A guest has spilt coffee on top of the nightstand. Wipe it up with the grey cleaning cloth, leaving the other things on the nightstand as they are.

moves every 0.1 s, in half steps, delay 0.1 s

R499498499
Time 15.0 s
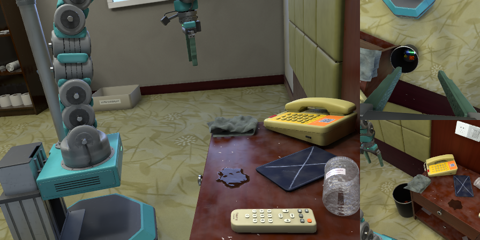C521 R501564552500600500487500599080e447477529

R500500492500502500500
R505502482501506499500
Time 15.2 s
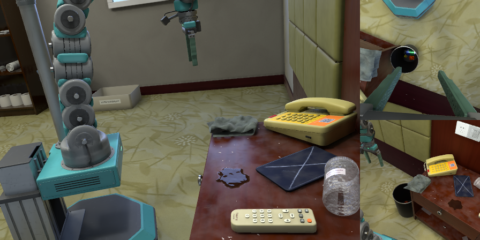C521 R501564551500600500487500599080e447477529

R513506464501516499500
R521510443500524500500
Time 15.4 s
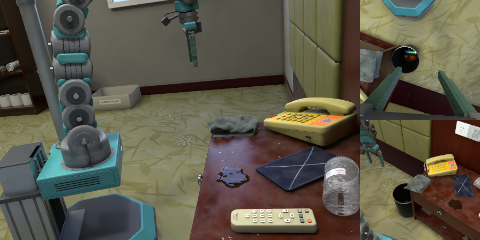C521 R502564549500600500490500600080e447477528

R528512430500528500500
R530514423500532500500
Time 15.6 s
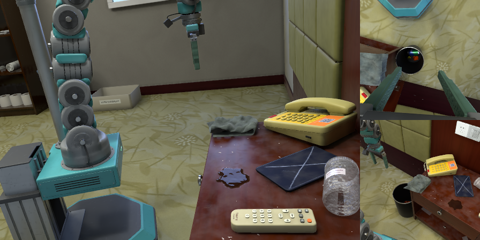C521 R504566542500600500500500600080e449477525

R530514420499534499500
R529514419499534499500
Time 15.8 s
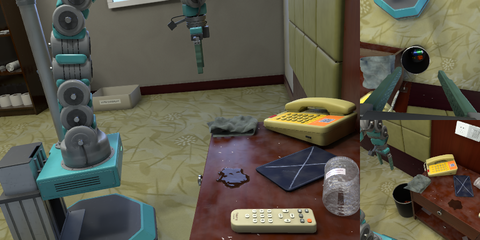C521 R508568533500600501513499599080e451478521

R529514419499532499500
R530516420500532500500
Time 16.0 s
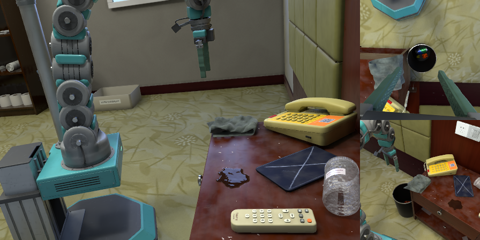C521 R511569525500600500526500597080e454479516

R530516420500534500500
R531516419499534499500
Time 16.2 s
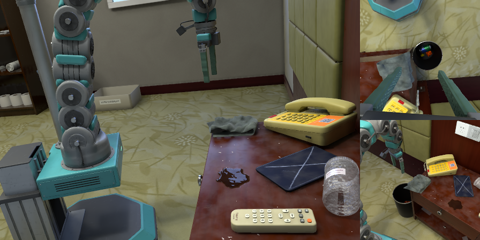C521 R514571516499600501538500593080e457480512

R530514420499532499500
R530516420499532499500
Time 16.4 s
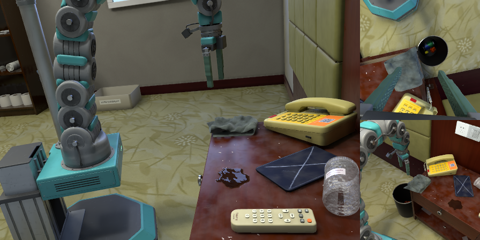C521 R518573507500600500549500587080e460481507

R530518420499534499500
R528522422500534500500
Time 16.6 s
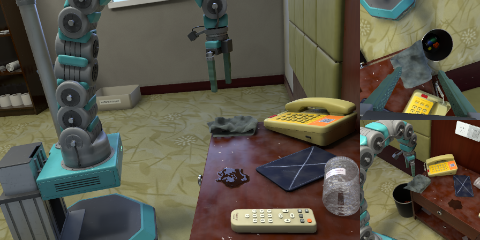C521 R521575498500600500560500580080e464482502

R524534434500526500500
R516550452499518499500
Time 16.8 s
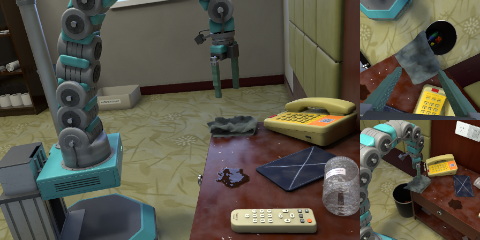C521 R524578490500600501570500572080e467484497

R508550473499512499500
R502536490
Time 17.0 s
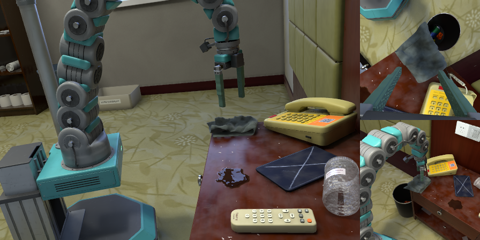C521 R526584486500600500574500568080e471487494

R499518499
R499504501
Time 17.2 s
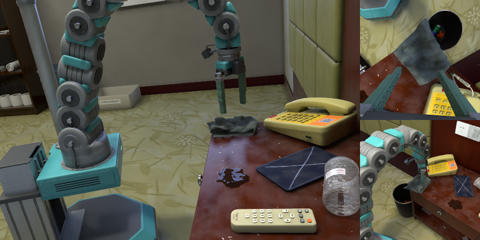C521 R526588485500600500575500567080e473489493

hold
hold
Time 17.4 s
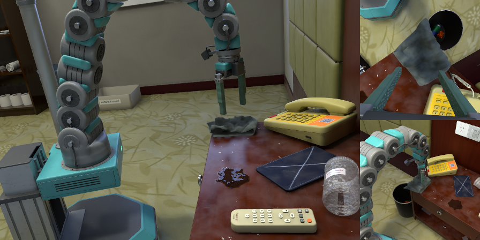C521 R526588485500600500574500567080e472489493

hold
hold
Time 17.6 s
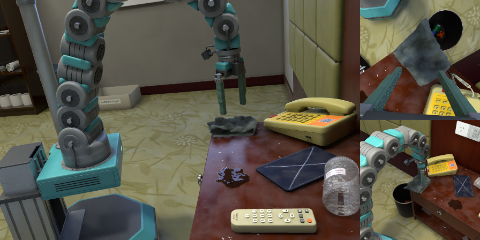C521 R526588485500600500574500567080e472489493

R499498499
hold
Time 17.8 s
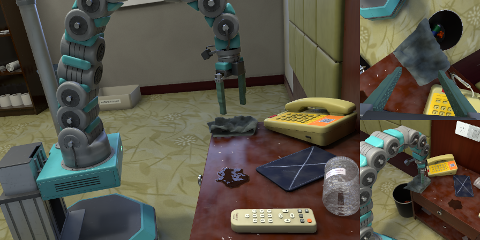C521 R526588485500600500574500567080e472489493

hold
R497500500500500500496
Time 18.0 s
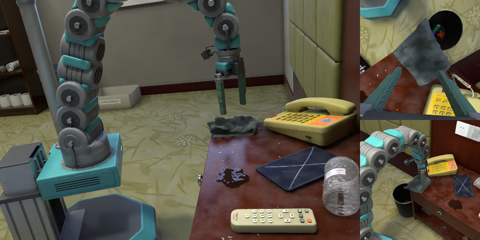C521 R526588485500600500574500567080e472489493

R499510501
R500524503
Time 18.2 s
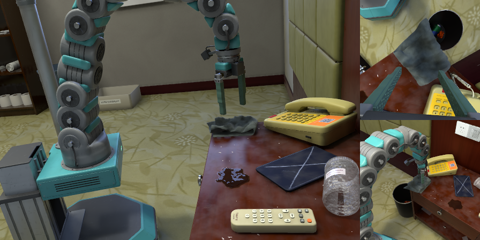C521 R526588485500600500574500567080e472489493

R500542506
R498554507
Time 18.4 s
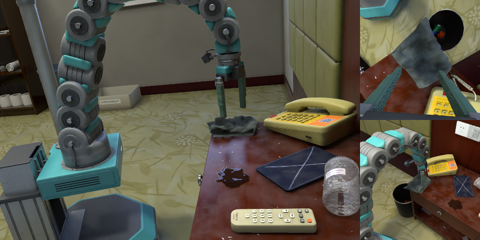C521 R526592486500600500574500567078e473491493

R497548506
R497536503
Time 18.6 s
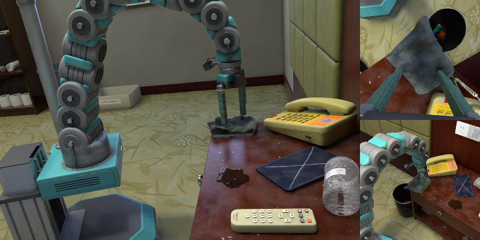C521 R526598486499600500574500567076e475493494

R501524501
R500518500500500500489
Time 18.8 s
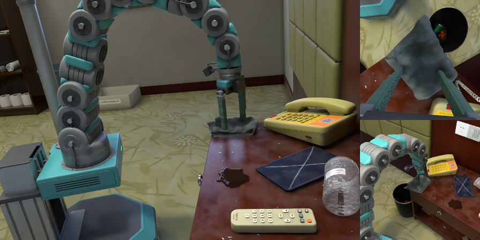C521 R526602487500600500574500567076e477495494

R499510499
R500504497500500500490
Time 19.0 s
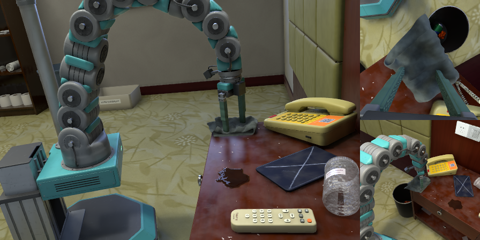C521 R526603487500600500574500567065e478496494

R500500497500500500490
R500500497500500500490
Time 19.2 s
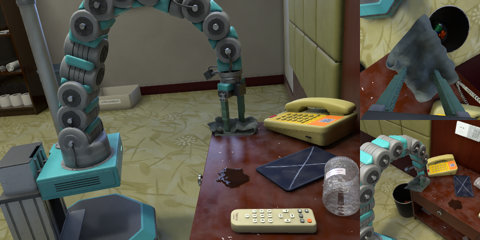C521 R526603486500600500574500567055e478497494

R500500497500500500490
R500500497500500500490
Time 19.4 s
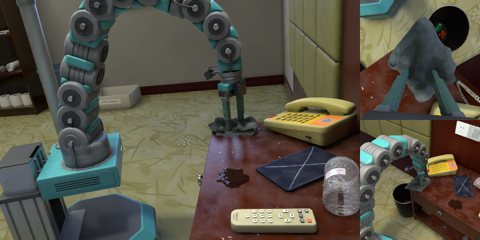C521 R526603486500600500574500567045e478497494

R501500499501500499490
R503500497501500499490
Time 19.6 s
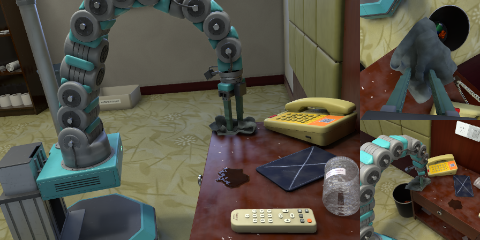C521 R527603486500600500574500567035e478497493

R502500496500500500490
R500500497500500500490
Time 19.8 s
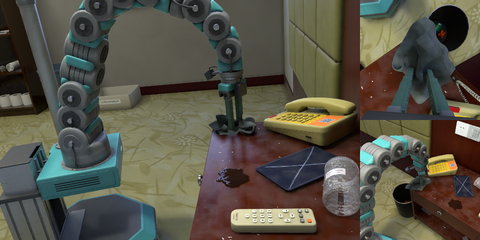C521 R527603486500600500574500567026e478497493

R500500497500500500490
R500500497500500500491
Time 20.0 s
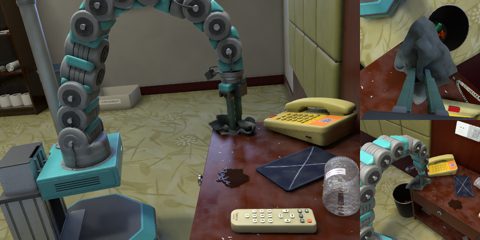C521 R527603486500600501574500567016e478497493

R501500499499500499492
R503500497499500499495
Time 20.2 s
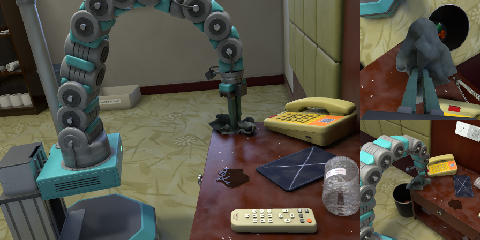C521 R527603485500600500574500567007e478497492

R503500497500500500500
hold
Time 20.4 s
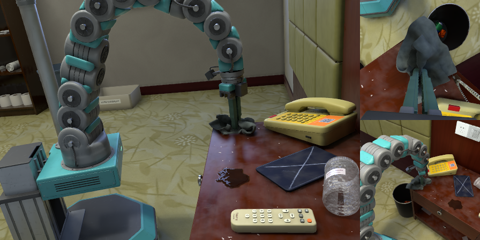C521 R528603485500600500574500567005e478497493

R500500497
hold
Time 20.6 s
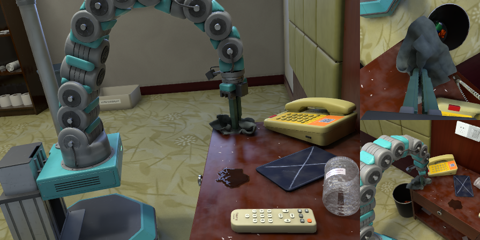C521 R528603485500600500574500567005e479497492

hold
hold
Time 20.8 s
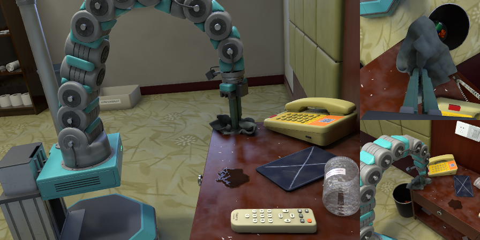C521 R528603485500600500574500567005e479497492

R499490499
R497476494
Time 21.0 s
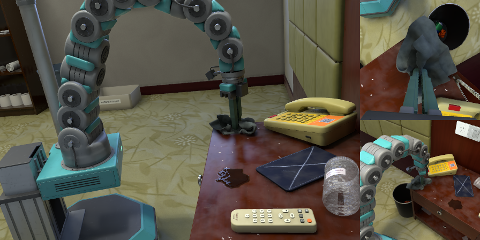C521 R528603485500600500574500567005e479497492

R495454483
R493440469
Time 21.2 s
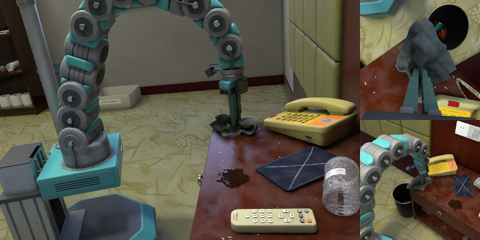C521 R527600484500600500574500567005e478496492

R486446447
R480462426
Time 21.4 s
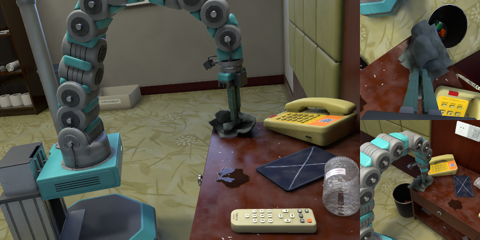C521 R527593480501600500574499567005e475493490

R478480411
R477492404
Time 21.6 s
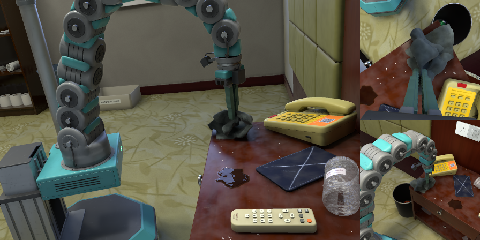C521 R524590471500600501574499567005e472491485

R477498404
R477498404
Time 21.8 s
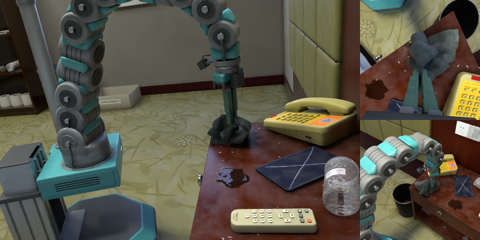C521 R521590460500600501574499567005e470491477

R475500406
R476506410
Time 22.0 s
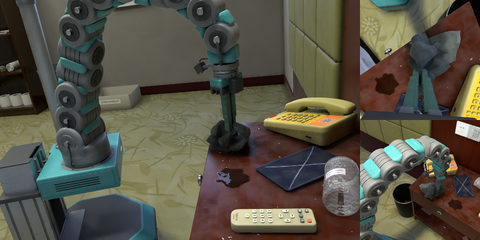C521 R519590450500600501574499567005e468491470

R479524427
R485542446
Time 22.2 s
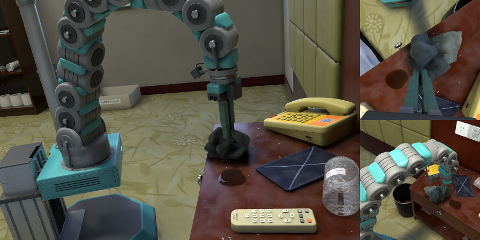C521 R517591440501600501574499567005e467492463

R489550464
R494548479
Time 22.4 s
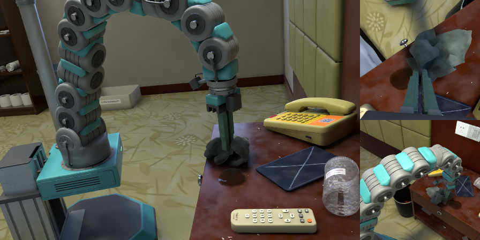C521 R515596435500600501574500567005e467495459

R498532489
R499518496
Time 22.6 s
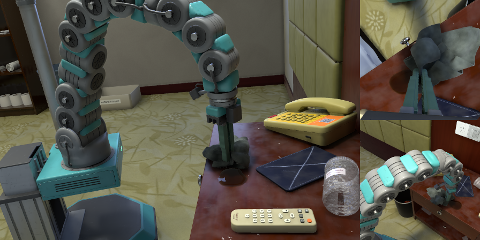C521 R515602433500600501574500567005e468498456

R499508499
hold
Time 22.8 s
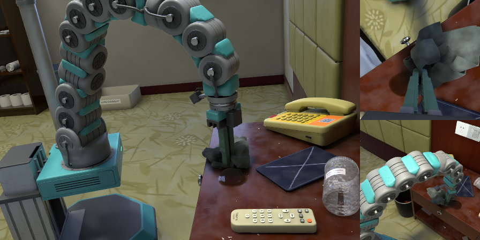C521 R515603433500600500574500567005e469499455

hold
hold
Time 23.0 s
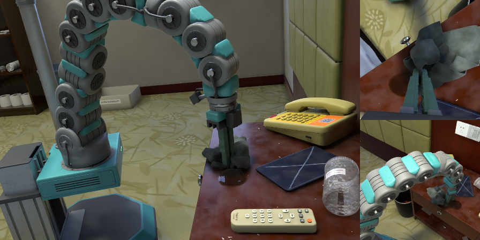C521 R514603432500600500574500567005e469499455

R498500489
R495502474
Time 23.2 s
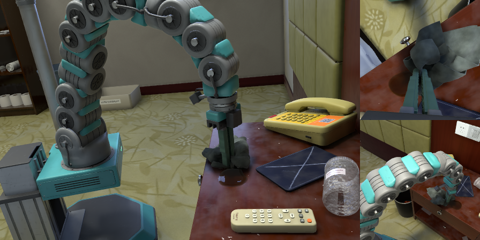C521 R514603432500600500574500567005e469500455

R493502460
R493502452
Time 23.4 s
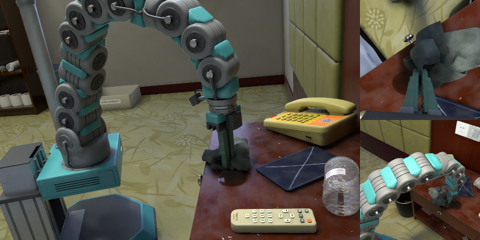C521 R514603429500600501574499567005e468500453

R492502447
R489502447
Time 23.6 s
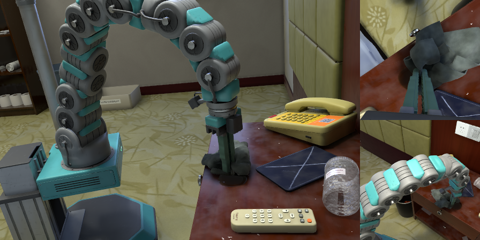C521 R514603423501600501574499567005e468501450

R489502447
R491502446
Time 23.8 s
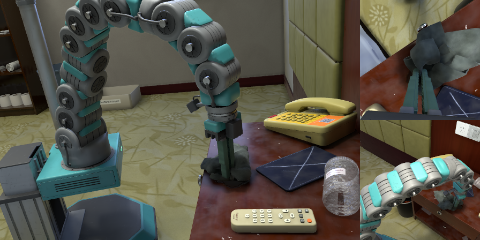C521 R512604418500600501574499567005e468502446

R492500445
R493502449
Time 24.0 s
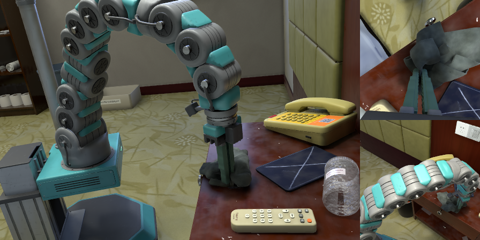C521 R512603412500600501574499567005e467504442

R500502456
R507502466
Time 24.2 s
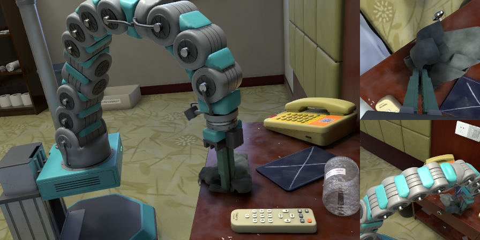C521 R511603406500600501574499567005e467505439

R513502493
R518500522
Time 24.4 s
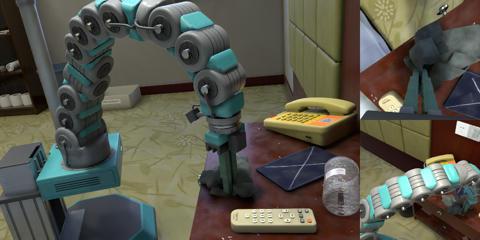C521 R512604404500600501574499567005e468507437

R517500542
R511502553
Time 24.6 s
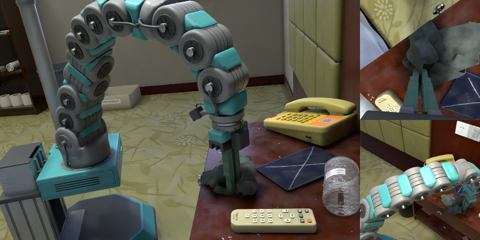C521 R514603406500600500574500567005e470506438

R506502557
R505500558
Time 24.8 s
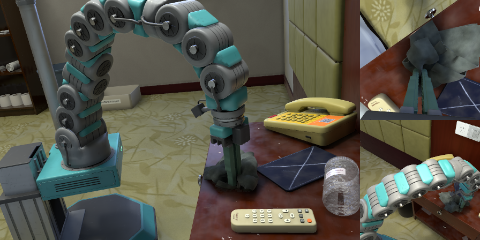C521 R515604412500600499574500567005e470505442

R506502557
R506502557
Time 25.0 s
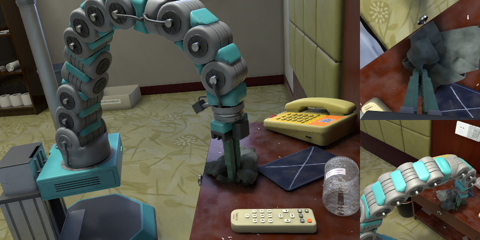C521 R516603418500600499574500567005e470504445

R506500557
R505500555
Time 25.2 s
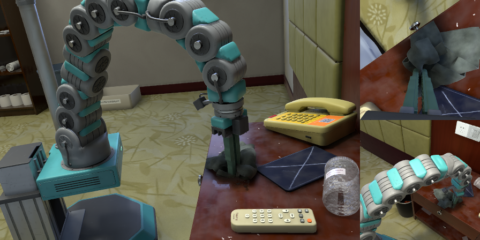C521 R517604423500600500574500567005e471502449

R497502547
R485502533
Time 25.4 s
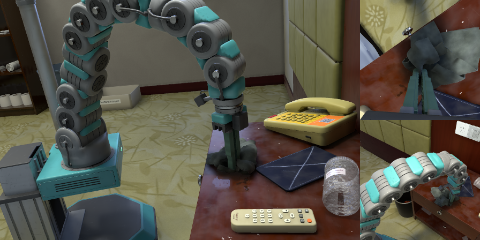C521 R517603429500600499574500567005e471501453

R481502504
R483500475
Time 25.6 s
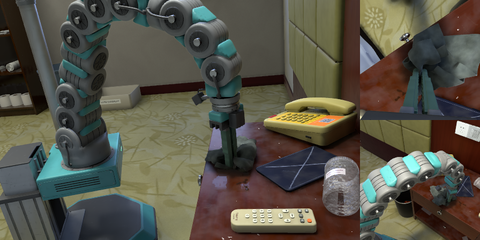C521 R516603431500600500574500567005e470500455

R486500456
R489502447
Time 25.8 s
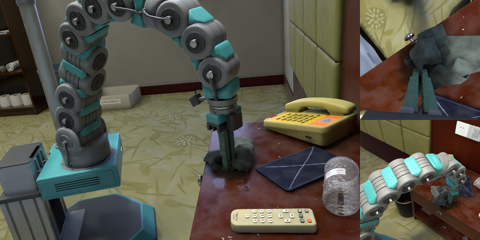C521 R514603428500600501574499567005e468500453

R492502447
R491502449
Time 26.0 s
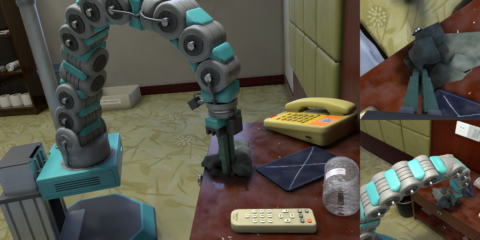C521 R513604422500600501574499567005e468501449

R491500446
R491500443
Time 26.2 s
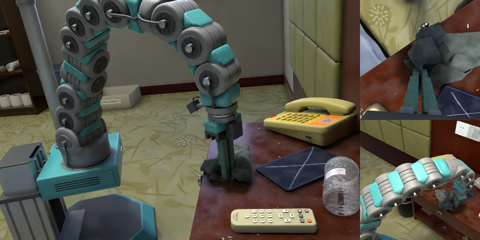C521 R512604417500600501574499567005e468503445

R492502445
R493500449
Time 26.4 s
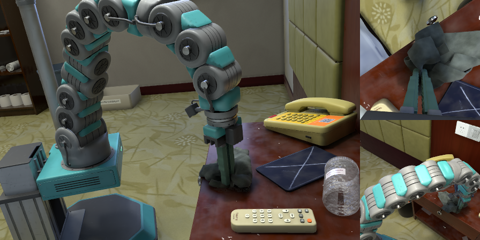C521 R511604411500600501574499567005e467504442

R503500459
R515502475
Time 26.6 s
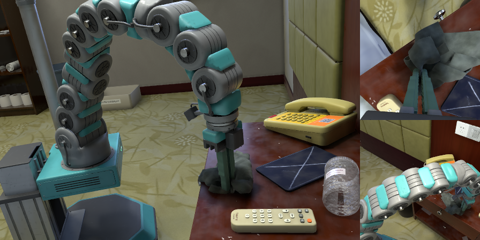C521 R511603405500600501574499567005e467505438

R517502506
R516500532
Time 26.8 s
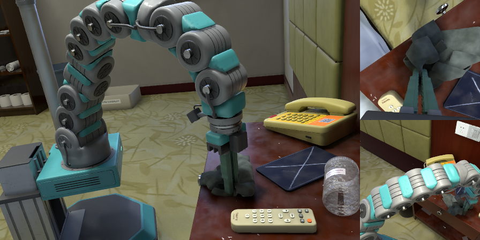C521 R513604404500600501574500567005e469507437

R512500549
R508500555
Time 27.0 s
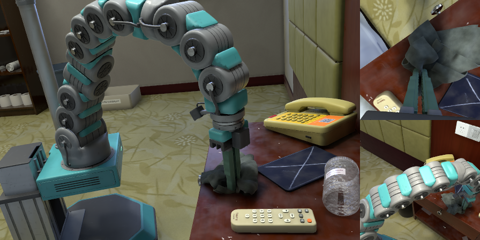C521 R515604408500600500574500567005e470506439

R506500557
R506500554
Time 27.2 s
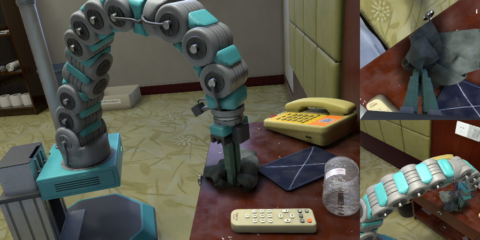C521 R515603413500600500574500567005e470505443

R506502554
R506502557
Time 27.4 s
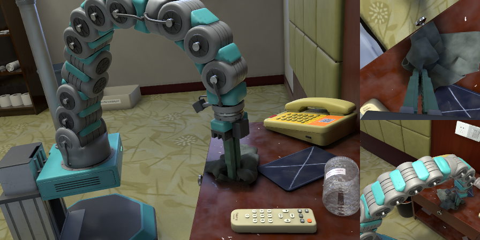C521 R516604419500600500574500567005e471503446

R508500558
R508498555
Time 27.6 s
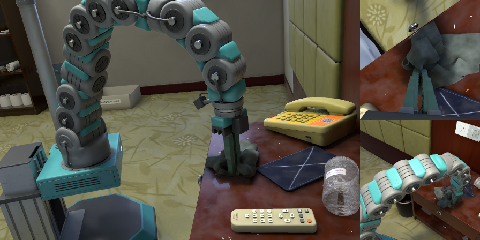C521 R517604425500600500574500567005e471502450

R506492554
R505480553
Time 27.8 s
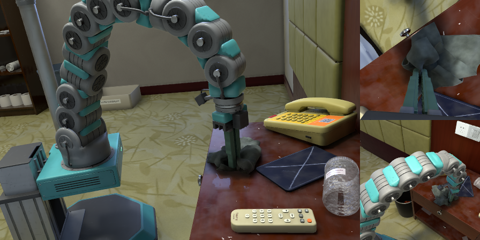C521 R518603431500600500574500567005e471501453

R505458553
R506442557
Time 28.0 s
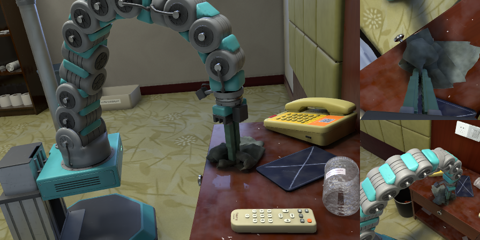C521 R519601436500600500574500567005e471499458

R508446564
R509460565
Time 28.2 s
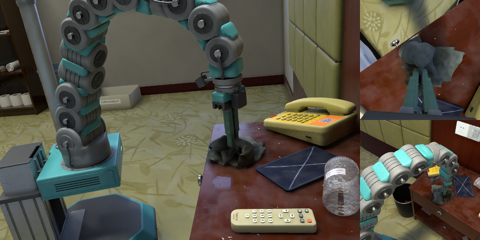C521 R520594443500600500574500567005e470495463

R506478554
R504492534
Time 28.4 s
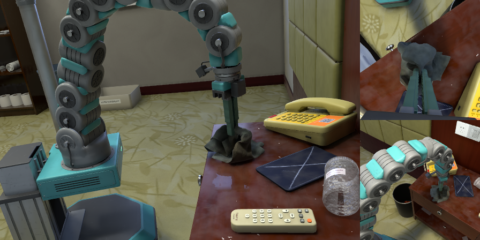C521 R521590450500600499574500567005e470493468

R502498517
R500498506
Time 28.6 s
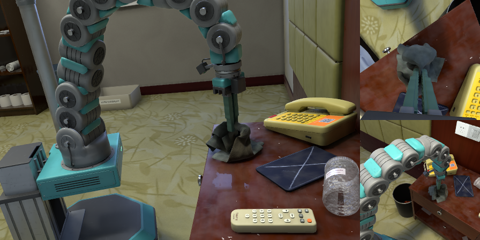C521 R521590453500600500574500567005e470492471

hold
hold
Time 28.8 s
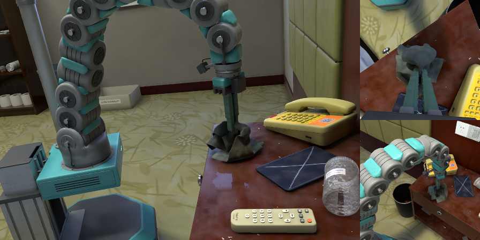C521 R521590453500600500574500567005e470492471

hold
R499498501
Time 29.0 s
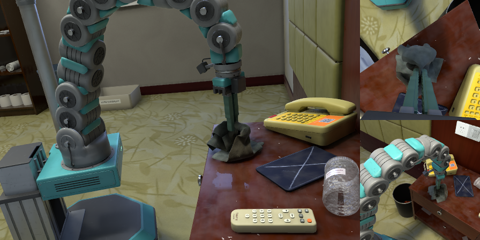C521 R521590453500600500574500567005e470492471

R501498513
R505500526
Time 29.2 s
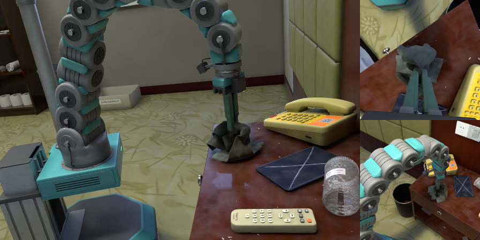C521 R521590453500600500574500567005e470492471

R509500548
R516498573
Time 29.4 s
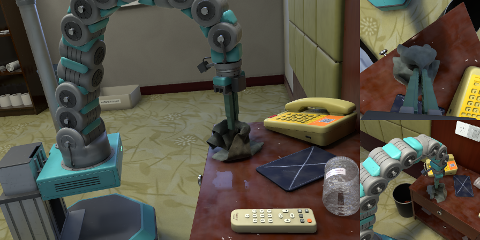C521 R522590457500600500574500567005e470492473

R519496588
R521500593
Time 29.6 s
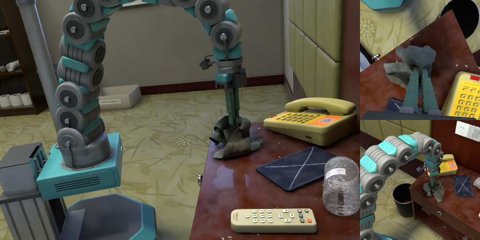C521 R524590466500600500574500567005e472491479

R518510579
R513524561
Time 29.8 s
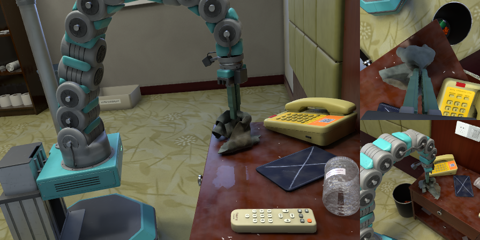C521 R526591476500600499574501567005e474491486

R510538540
R506548521
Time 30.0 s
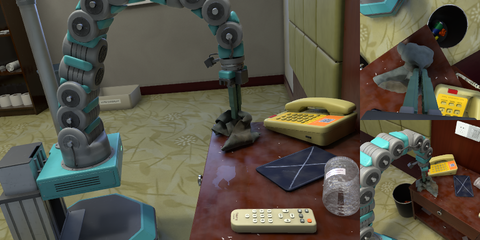C521 R528594482500600500574500567005e475492490

R500542508
R497526503
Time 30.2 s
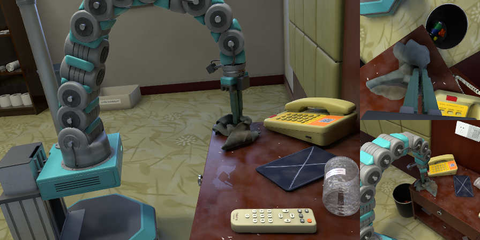C521 R529600484500600500574500567005e478495492

R500510500
hold
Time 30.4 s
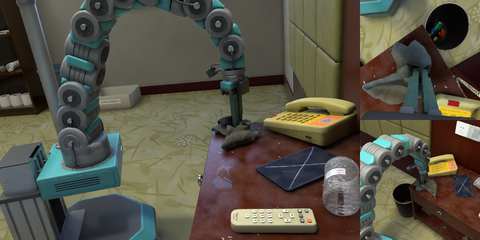C521 R528602484500600500574500567005e479496492

hold
R499502499500500500535
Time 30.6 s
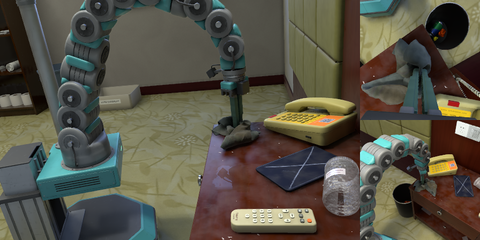C521 R529602484500600500574500567005e479497492

hold
hold
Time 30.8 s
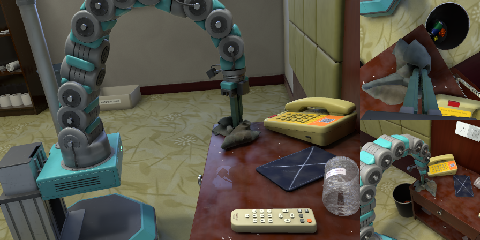C521 R528602484500600500574500567005e479497492

hold
hold
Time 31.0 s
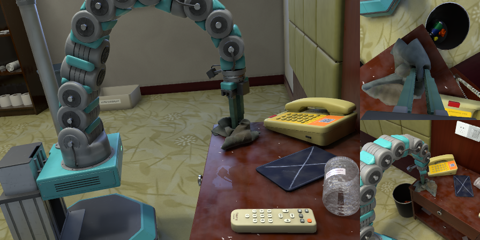C521 R529602484500600500574500567021e479497492

hold
hold
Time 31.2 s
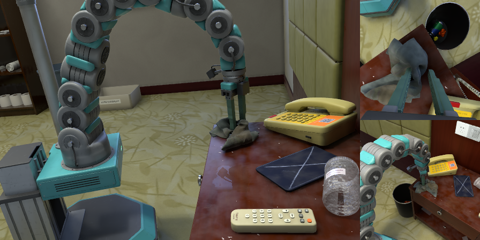C521 R528602484500600500574500567039e479497492

hold
R499498501500500500540
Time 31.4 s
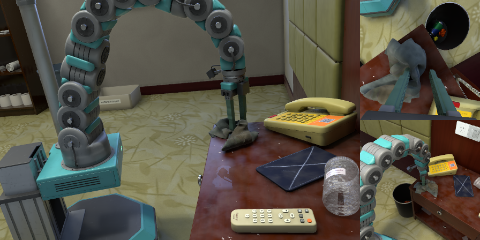C521 R528602484500600500574500567040e479497492

R499492501
R499484499
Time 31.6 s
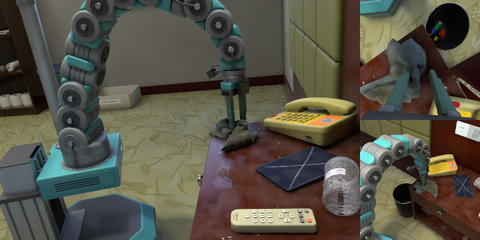C521 R528602484500600500574500567040e479497492

R499470499
R500452500
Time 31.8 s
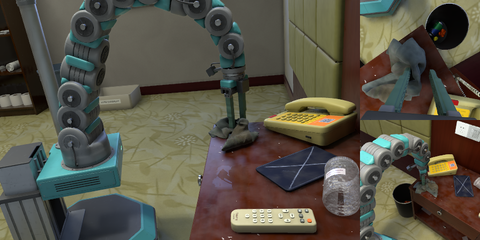C521 R528600484500600500574500567040e478496492

R500434500
R497420500
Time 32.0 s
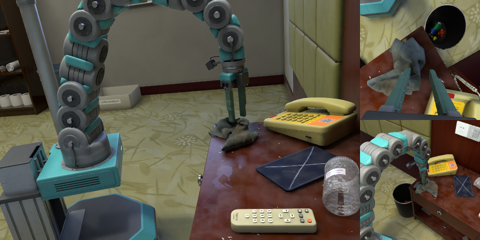C521 R528594484500600500574500567040e477494492

R499420499
R499430499
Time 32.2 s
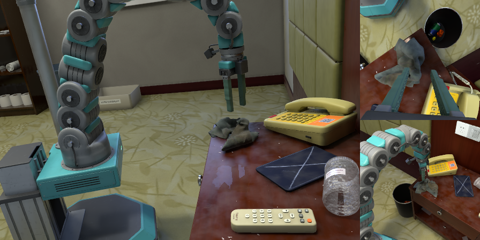C521 R528585484500600500574500567051e474490493

R499448499
R500466500
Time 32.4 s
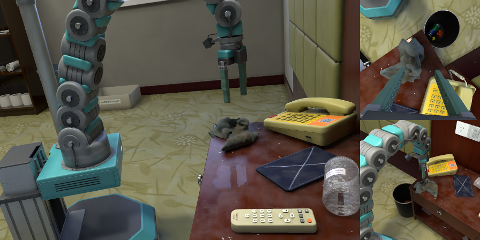C521 R528578484500600500574500567069e472487493

R500482500
hold
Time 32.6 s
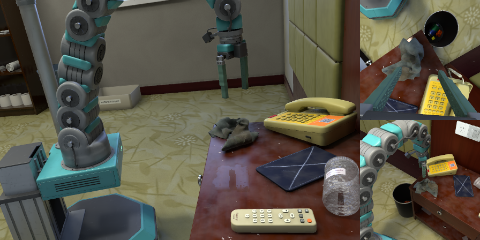C521 R529575484500600500574500567080e471485493

hold
hold
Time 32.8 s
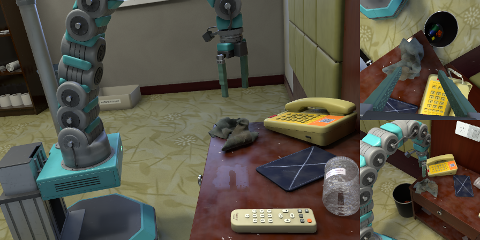C521 R529575484500600500574500567080e471485493

hold
hold
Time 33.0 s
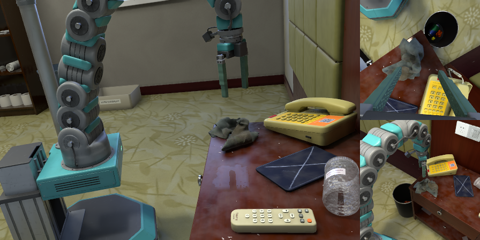C521 R529575484500600500574500567080e471485493

hold
hold
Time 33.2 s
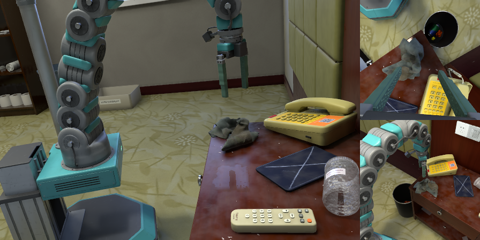C521 R529575484500600500574500567080e471485493

hold
hold
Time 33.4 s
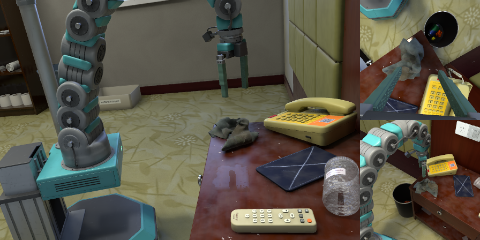C521 R529575484500600500574500567080e471485493

hold
hold
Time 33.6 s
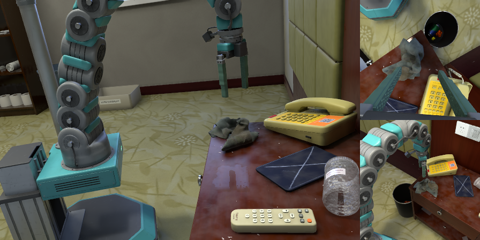C521 R529575484500600500574500567080e471485493

hold
hold
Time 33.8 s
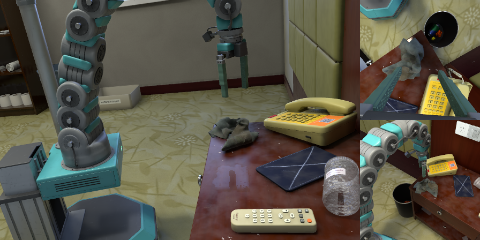C521 R529575484500600500574500567080e471485493

hold
hold
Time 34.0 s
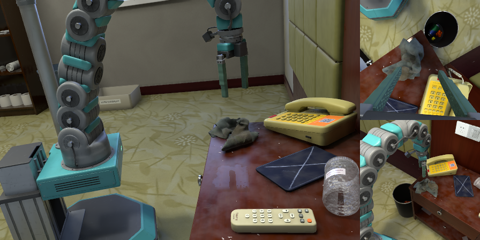C521 R529575484500600500574500567080e471485493

hold
hold
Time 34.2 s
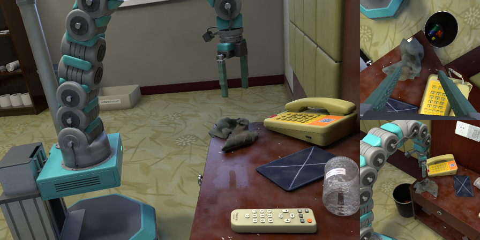C521 R529575484500600500574500567080e471485493

done
